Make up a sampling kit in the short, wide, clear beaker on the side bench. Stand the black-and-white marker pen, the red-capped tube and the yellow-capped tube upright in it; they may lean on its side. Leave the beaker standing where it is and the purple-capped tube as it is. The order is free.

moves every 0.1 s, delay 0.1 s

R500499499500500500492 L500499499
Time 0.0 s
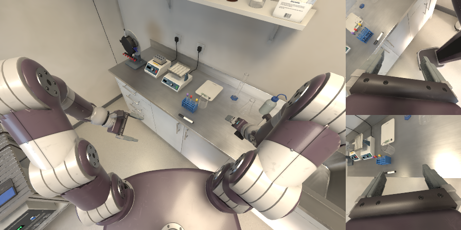C555 R577650338504572569578541453094e559544278 L459644324566574509481529406094e434542287

R499500501500501501500
R497502505499503503460
R493504512498506506460
R490506520497509508484
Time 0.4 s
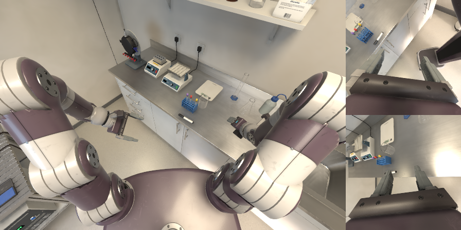C555 R576651341504573568574544449046e559544281 L459644324566574509481529406094e434542287

R488508525497511510500
R487509526497513512500
R487510526496513512500
R487509526496513512500
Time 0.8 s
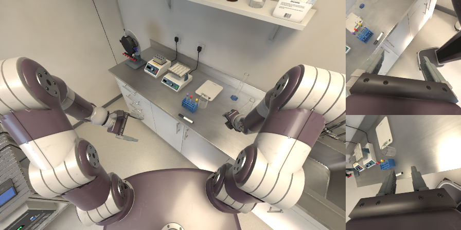C555 R570655352503578563555551434040e557547291 L459644324566574509481529406094e434542287

R487509525497514512500
R487509525497513512500
R487509525497513513500
R487510525496513513500
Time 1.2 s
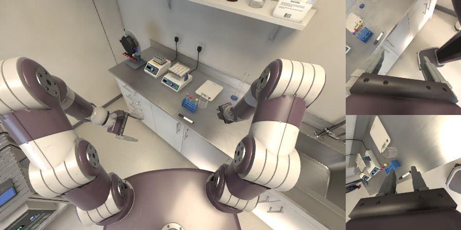C555 R564660364501582558530555422040e556551301 L459644324566574509481529406094e434542287

R487510525496513512500
R488509525497513512500
R487509525497513512500
R487509525497513512500
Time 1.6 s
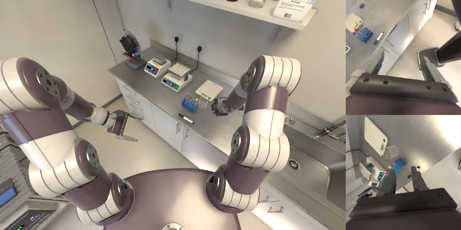C555 R558665376496585553503553415040e554555312 L459644324566574509481529406094e434542286

R487509525497513512500
R487509525497513513500
R487508526496513513500
R487508526496513512500
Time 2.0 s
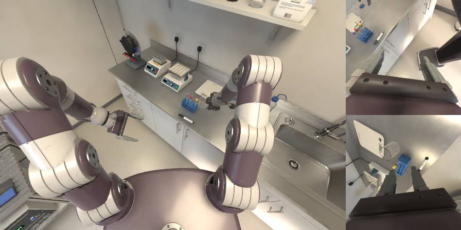C555 R552669387490587549477546414040e553561321 L459644324566574509481529406094e434542286

R487508526497513512500
R487508526497513513500
R488508526496513512500
R488508526496513512500
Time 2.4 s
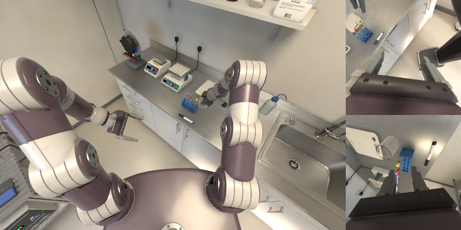C555 R546674399484587546452534419040e551570328 L459644324566574509481529406094e434542286

R487509526497514512500
R487508527497514512500
R487508527497513513500
R487508526497513513500
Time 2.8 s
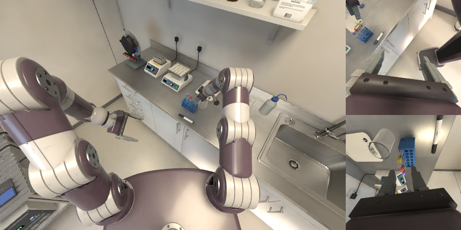C555 R540678411477586545432518429040e550581334 L459644324566574509481529406094e434542286

R487508525497513512500
R488507525497512511500
R491505520498510509500
R494503513499507506500
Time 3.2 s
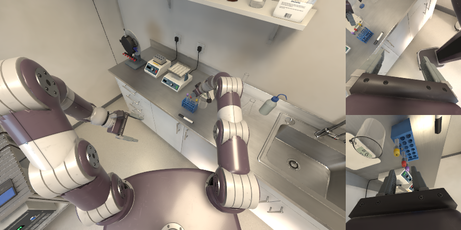C555 R534682421471585545419503442040e549593338 L459644324566574509481529406094e434542286

R497501506500504504500
hold
hold
hold
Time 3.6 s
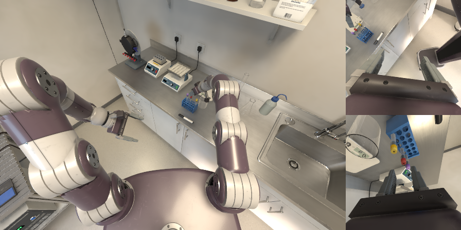C555 R533682423470584546416500445040e549596339 L459644324566574509481529406094e434542286

hold
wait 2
R500498498
hold
hold
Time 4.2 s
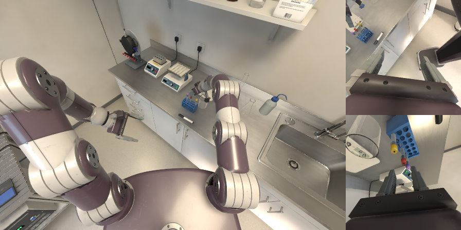C555 R533682423470584546416500445040e549596338 L459644324566574509481529406094e434542286

R500500499
R498504502
R495509505
R493513505
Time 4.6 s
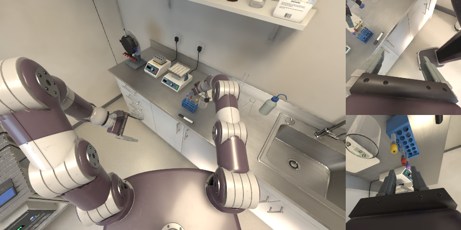C555 R533683424470584546417500445040e548599339 L459644324566574509481529406094e434542286

R494515505501499500500
R496515503
R499513500
R500509499
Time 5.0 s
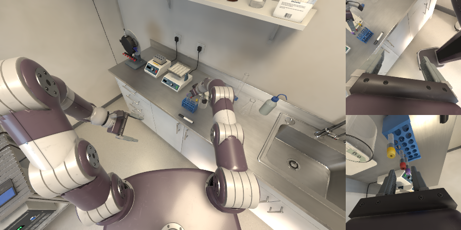C555 R530690426469584546417500444040e547607340 L459644324566574509481529406094e434542286

R500505499500500500470
hold
hold
hold
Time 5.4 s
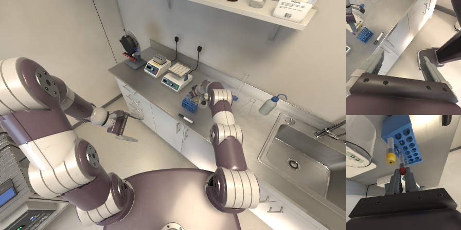C555 R530693427469584545417500444015e547609340 L459644324566574509481529406094e434542286

hold
R500498499500500500494
R500498498500500500504
hold
hold
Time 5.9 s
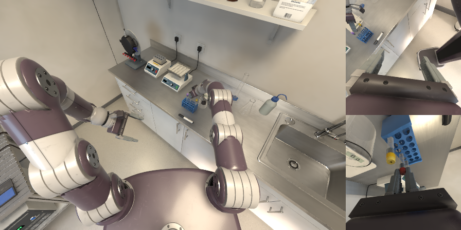C555 R530692427469584545417500444015e547609340 L459644324566574509481529406094e434542286

hold
hold
R500495498
R500489498
R500481499
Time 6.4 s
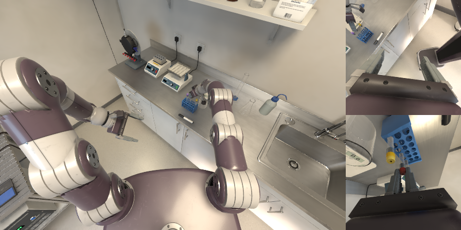C555 R530690426469583546417500444015e547607340 L459644324566574509481529406094e434542286

R500475498500501500500
R500470498
R501468498
R504468498501501500500
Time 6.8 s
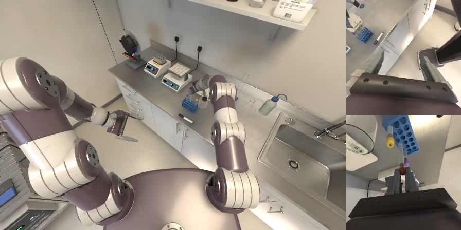C555 R531678426470583546417500445015e547596339 L459644324567574509481529406094e434542286

R509470497501503500500
R523474495502508501500
R536479493504513502500
R544486492505515502500
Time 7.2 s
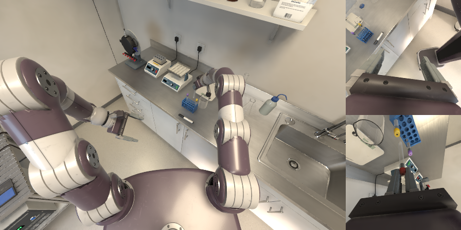C555 R540667425474581553410501455015e551584335 L459644324567574509481529406094e435542286

R546492491505515502500
R539497492504513502500
R529500493503510501500
R516501495
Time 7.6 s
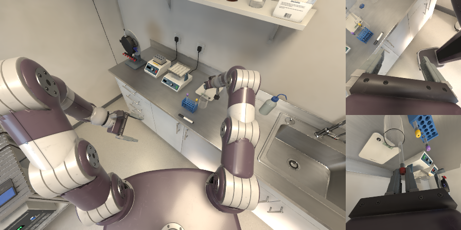C555 R557666423483577562404500474015e557579332 L459644324566574509481529406094e434542286

hold
R500499499500501500500
R499499499
hold
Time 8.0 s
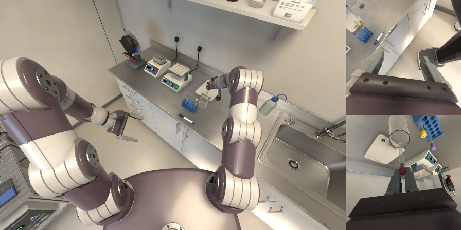C555 R558666422484576563403500475015e558579332 L459644324566574509481529406094e434542286

hold
hold
R501506499
R502515500500499501500
R502524500
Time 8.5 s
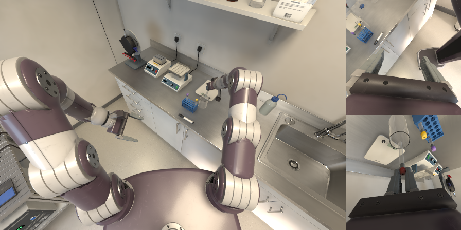C555 R559669423483576562403500475015e559582333 L459644324566574509481529406094e434542286

R502531500
R501535500
R500535499
R499531498
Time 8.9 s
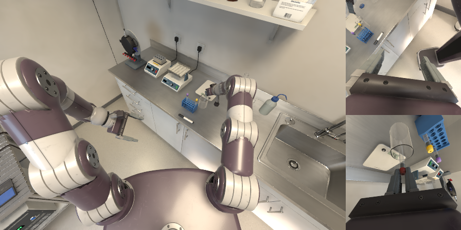C555 R559684423483577562403499474015e560593336 L459644324566574509481529406094e434542286

R499525498
R499516498
R499509498
R500504498
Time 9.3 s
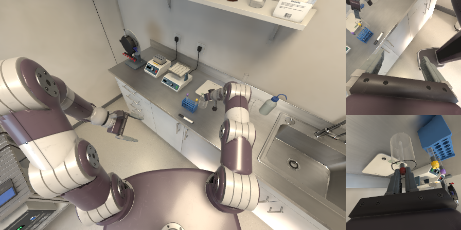C555 R559692423483576562403499474015e560600338 L459644324566574509481529406094e434542286

R500501499500500500514
R500499499500499500507
R499498498
hold
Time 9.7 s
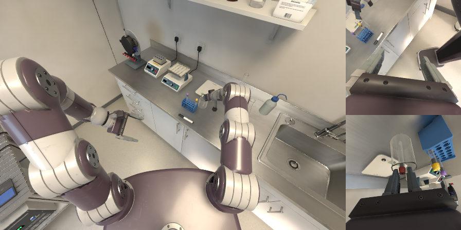C555 R559693423483576562404499474022e560600338 L459644324566574509481529406094e434542286

hold
hold
R500499499
hold
hold
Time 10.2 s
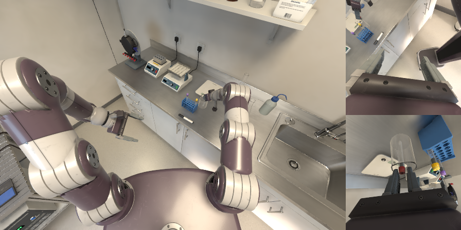C555 R559693423483577562404499474022e560600338 L459644324566574509481529406094e434542286

hold
R500495497
R500489496500501500500
R499482494
R495478492499501500518
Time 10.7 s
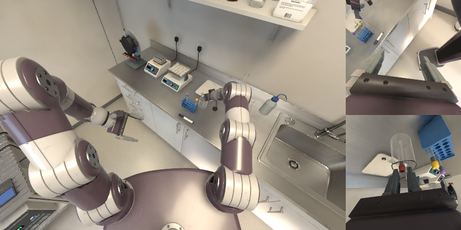C555 R559690422483577562403499475022e560596337 L459644324566574509481529406094e434542286

R479480490496503499500
R462484488492505498500
R458487489492505498500
R464490490493504498500
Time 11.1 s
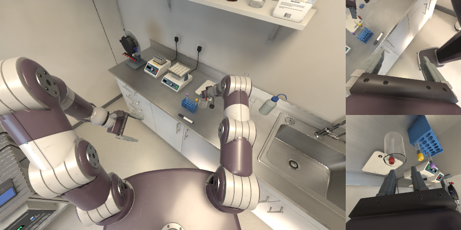C555 R548682419487581557402499480040e550586336 L459644324566574509481529406094e434542286

R479495493
hold
hold
R502499498500500500500
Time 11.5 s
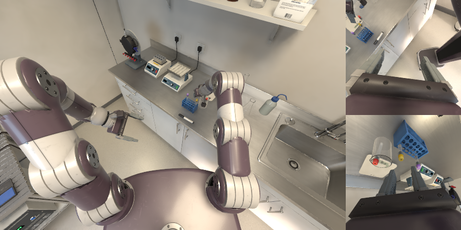C555 R541680417490584553402500482040e547584335 L459644324567574509481529406094e435542286

hold
hold
R499505500
R499512502
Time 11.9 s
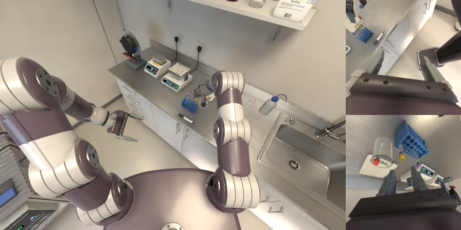C555 R541681417490584553402500482040e546585336 L459644324566574509481529406094e434542286

R500517502
R500519502500500499500
R500518501
R499513500500500500500
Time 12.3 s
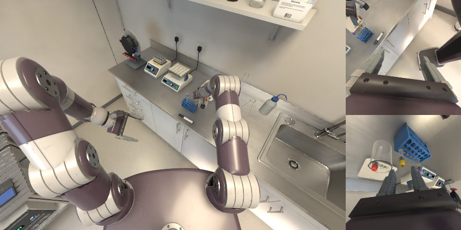C555 R541689418491584553402500482040e546592338 L459644324566574509481529406094e434542286

R499508500
R500506499500500500470
hold
R500499498
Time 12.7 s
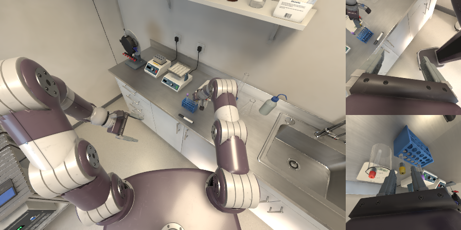C555 R541693419491585553402500482015e546595338 L459644324566574509481529406094e434542286

R500498498
hold
R500499498500500500494
R500499498500500500504
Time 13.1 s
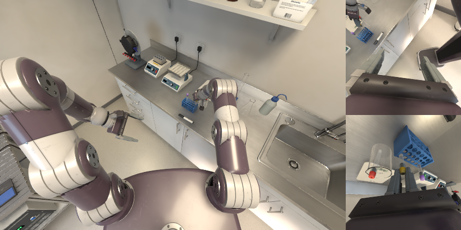C555 R541692419491585553402500482015e546595338 L459644324566574509481529406094e434542286

hold
R501498498
R501494498
R501489498
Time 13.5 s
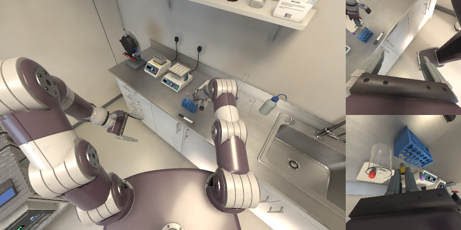C555 R541692418491585552402500482015e546594338 L459644324566574509481529406094e434542286

R501480499
R501473498500499500500
R501468498
R501466498
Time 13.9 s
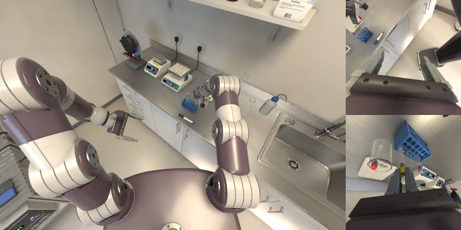C555 R541683418490584553402500482015e546586336 L459644324566574509481529406094e434542286

R504465501500498499500
R507466505499494498500
R514468512498490496500
R520471519498487494500
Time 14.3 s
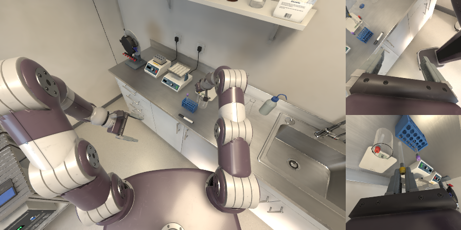C555 R543668421489585551403502475015e549580334 L459644324567574509481529406094e435542286

R522482521498487494500
R520493519498489495500
R512499511499494497500
hold
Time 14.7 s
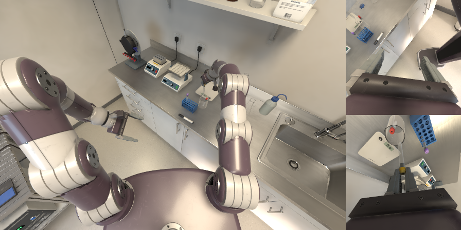C555 R551662429487588546410508458015e553590337 L459644324566574509481529406094e434542286

R500499498501500500500
hold
hold
hold
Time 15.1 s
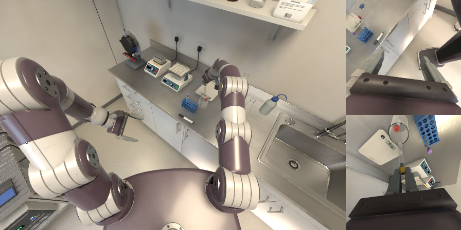C555 R552662429487588546410509458015e553590337 L459644324566574509481529406094e434542286

hold
R499504499
R499509498
R499518498
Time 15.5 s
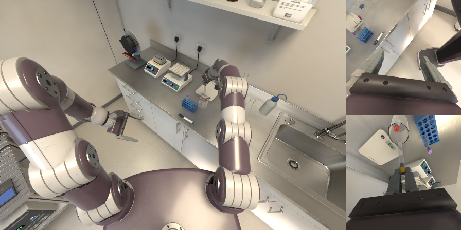C555 R552663429487588546410509458015e553591337 L459644324566574509481529406094e434542286

R499526498
R499531499500500501500
R499534499
R499535498
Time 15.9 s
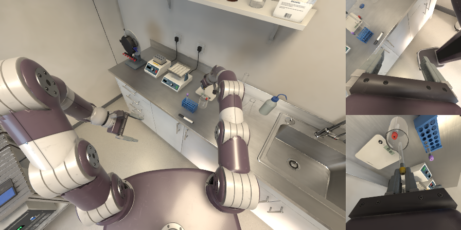C555 R551676429486588546410508458015e553601339 L459644324566574509481529406094e434542286

R499534498
R499529498
R499522498
R500514498
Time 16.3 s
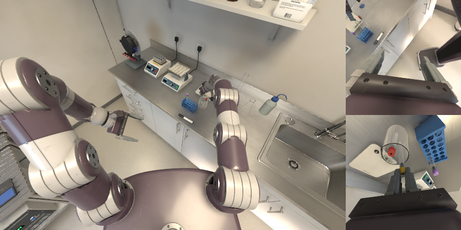C555 R551690429486588546410508458015e553611340 L459644324566574509481529406094e434542286

R500507499
R500503499
R500500498500500500514
R500499498500500500507
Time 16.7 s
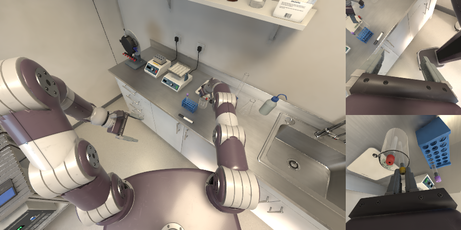C555 R551693429486588546410508458016e553613340 L459644324566574509481529406094e434542286

hold
hold
R500498498
hold
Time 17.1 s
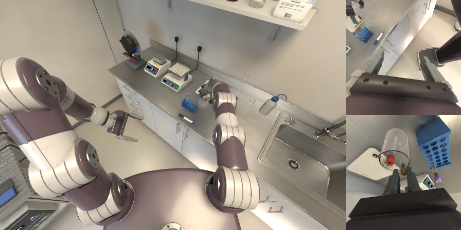C555 R551693429486588546410508458022e553613340 L459644324566574509481529406094e434542286

hold
hold
hold
R500495498
R500490496
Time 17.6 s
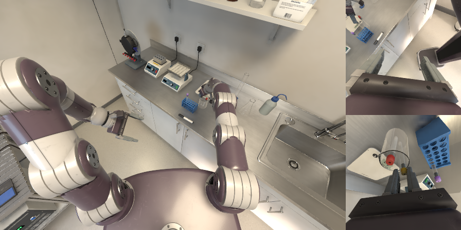C555 R551693429486588546410508458022e553612340 L459644324566574509481529406094e434542286

R499485493500499500500
R497484488500497501524
R491494476499493502500
R485506464499489502500
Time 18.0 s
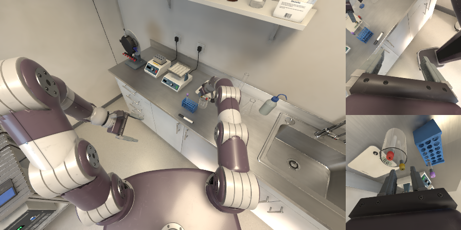C555 R549688424483588545412507453046e554601339 L459644324566574509481529406094e434542286

R482513457499486502500
R480518453499485503500
R479520451499484503500
R479520451499483503500
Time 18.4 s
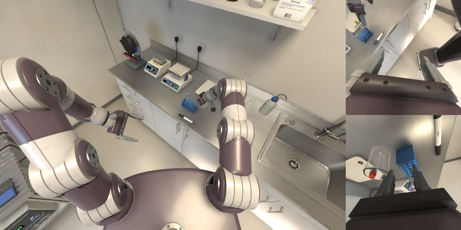C555 R541696405471587539424504435046e554592337 L459644324566574509481529406094e434542286

R480520452498484503500
R481519454498485503500
R486514465499489503500
R491509477500493502500
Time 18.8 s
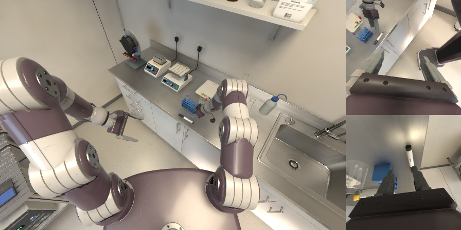C555 R534704387461587531439501421046e554593336 L459644324566574509481529406094e434542286

R495504488500496501500
hold
hold
hold
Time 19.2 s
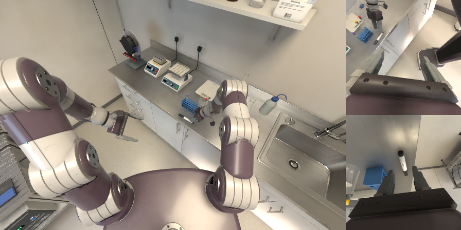C555 R533705384459586530441500419046e554593335 L459644324566574509481529406094e434542286

hold
R500506499
R499513500
R498518501
R499521501
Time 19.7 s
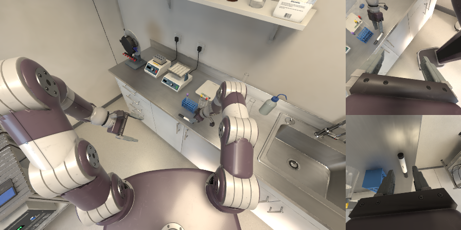C555 R532709384459586529442500419046e554598337 L459644324566574509481529406094e434542286

R499519501500500500500
R499515500
R500510499
R500506499500500500464
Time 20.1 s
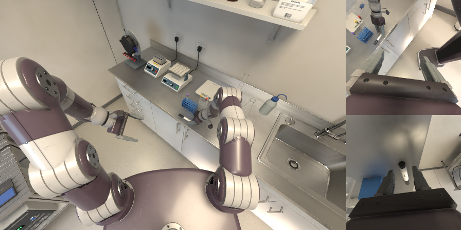C555 R532717385459587529442499419046e553605338 L459644324566574509481529406094e434542286

hold
R500499499
hold
hold
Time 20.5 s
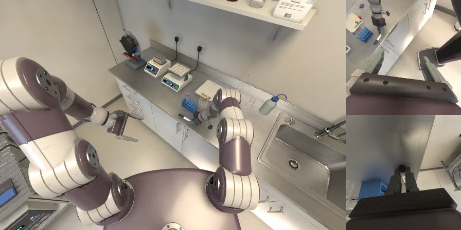C555 R532718385459587529442499419016e553606338 L459644324566574509481529406094e434542286

R500494499500500499494
R500488499
R500482500501499499500
R500478500502498498500
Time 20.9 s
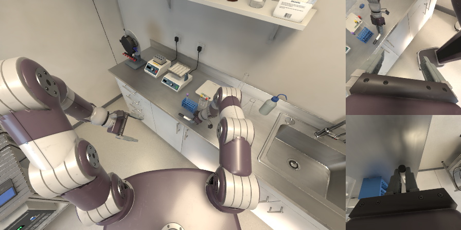C555 R532714385460587529442501418016e553601337 L459644324566574509481529406094e434542286

R502477502504494495500
R503478504506490492500
R504479506507487490500
R505480507507486489500
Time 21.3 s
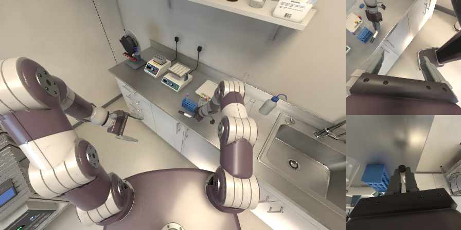C555 R533704387466588532455514412016e551592335 L459644324566574509481529406094e434542286

R505480506507487488500
R506479506507487488500
R505479506507487489500
R505480506507487489500
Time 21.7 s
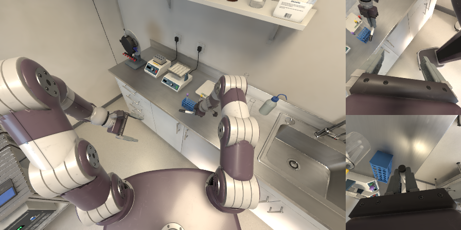C555 R536695390475590535477530407016e549584333 L459644324566574509481529406094e434542286

R506480506507487488500
R506479506507487488500
R506479507507487488500
R506480508507488488500
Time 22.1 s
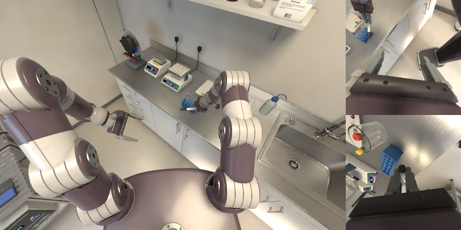C555 R538687394483590541502542409016e547578330 L459644324566574509481529406094e434542286

R506480508506488488500
R507480508506488488500
R508480509507488487500
R508481510507488487500
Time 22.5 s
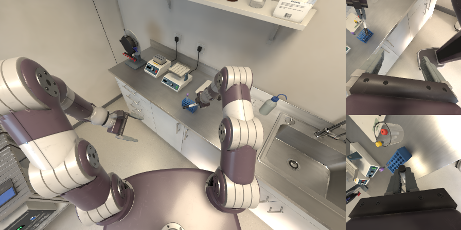C555 R541678398492588547527547416016e546573328 L459644324566574509481529406094e434542286

R508481511506488487500
R509482512506489486500
R509483514506489486500
R510484515506489486500
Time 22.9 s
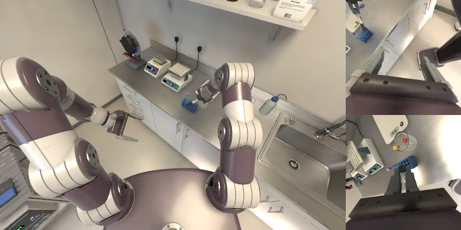C555 R545670404501584555551547428016e545569327 L459644324566574509481529406094e434542286

R511485516506490485500
R512486517506491485500
R512488518505491485500
R513489520505491485500
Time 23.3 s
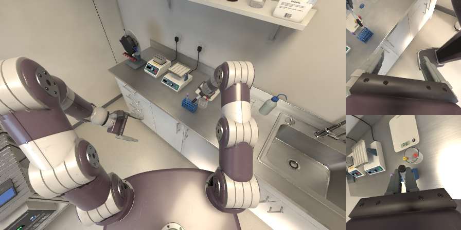C555 R550665412510577562571538441016e545569328 L459644324566574509481529406094e434542286

R513491520505491484500
R513492520505491484500
R513492521505491484500
R514493521505492484500
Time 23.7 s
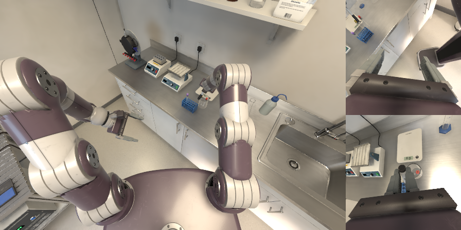C555 R556662421519570569586522454016e545574330 L459644324566574509481529406094e434542286

R513493520505493484500
R511494518504494485500
R508495513503495489500
R505496508503497493500
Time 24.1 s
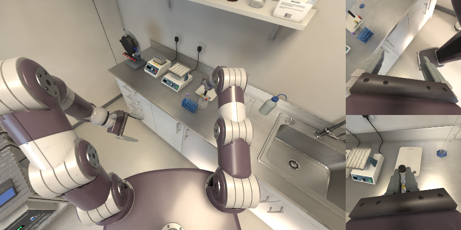C555 R561660429526561575593505464016e545579333 L459644324566574509481529406094e434542286

R503498503
R501498500
R500498498500500500500
hold
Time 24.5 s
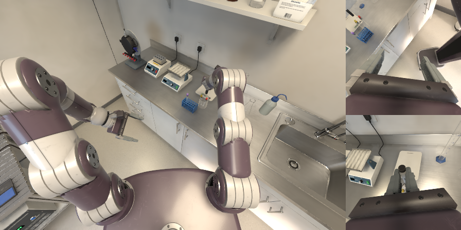C555 R561659430527559576593503465016e546580333 L459644324566574509481529406094e434542286

hold
R500504499
R500510499
R501519499
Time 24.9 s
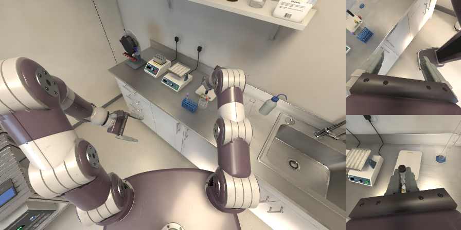C555 R561661430527559576593503465016e546581334 L459644324566574509481529406094e434542286

R501528498
R500532498
R500534498500499500500
R500535498
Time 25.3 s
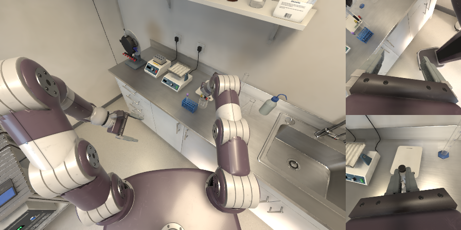C555 R562675430527559576594503465016e546591338 L459644324566574509481529406094e434542286

R500534498
R500529498
R500523498
R500514499
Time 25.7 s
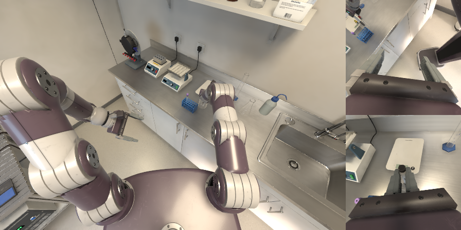C555 R562689430526559576594503465016e546603340 L459644324566574509481529406094e434542286

R500507499
R500503498
R500501498500500500515
R500500498500500500511
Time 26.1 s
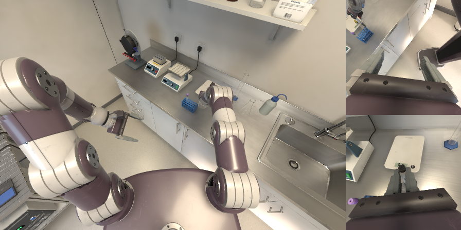C555 R562691430526559576594503465016e546605340 L459644324566574509481529406094e434542286

hold
hold
hold
hold
hold
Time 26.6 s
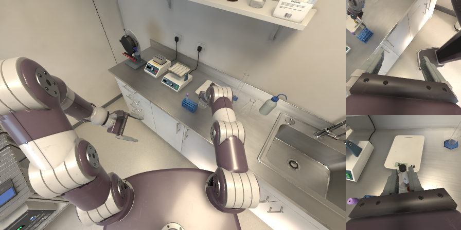C555 R562691430526559576594503465027e546605340 L459644324566574509481529406094e434542286

hold
R500496497
R499491495
R497485491
R496480487499500500509
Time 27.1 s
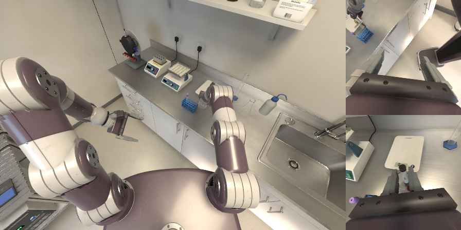C555 R561689429526559576594503465027e546600339 L459644324566574509481529406094e434542286

R495474484496500502500
R495471482492500503528
R496470480489501503500
R497471479487501504506
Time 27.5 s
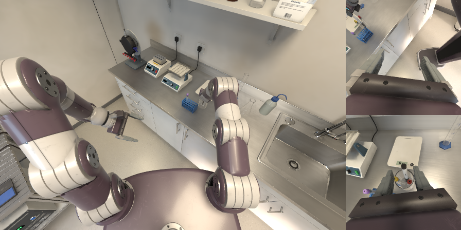C555 R559678422525566571594503465064e545585335 L459644324567574509481529406094e434542286

R496473481488500504500
R496477484489500504500
R497479485490500504500
R497482487492500503500
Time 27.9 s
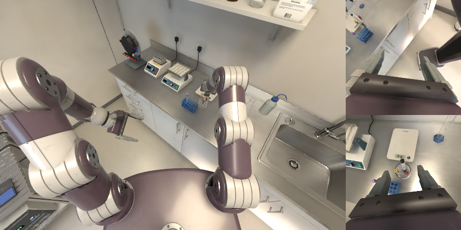C555 R558667415521578559593502464070e545573330 L459644324567574509481529406094e434542286

R497486489494500502500
R497491492496500502500
R498496496
R500498498
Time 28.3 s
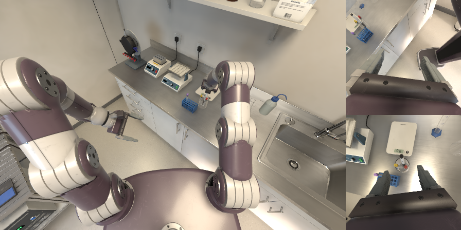C555 R557662412519583553593502464070e545569328 L459644324566574509481529406094e434542286

hold
hold
hold
hold
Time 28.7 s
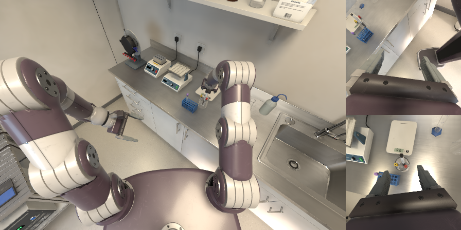C555 R557662411519583552593502464070e546569328 L459644324566574509481529406094e434542286

hold
hold
hold
hold
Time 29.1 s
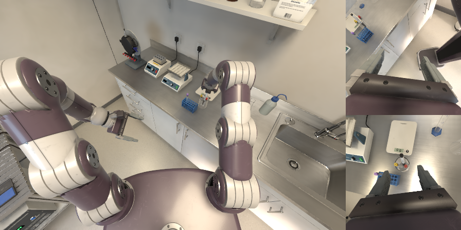C555 R557662411519583553593502464070e546569328 L459644324566574509481529406094e434542286

done
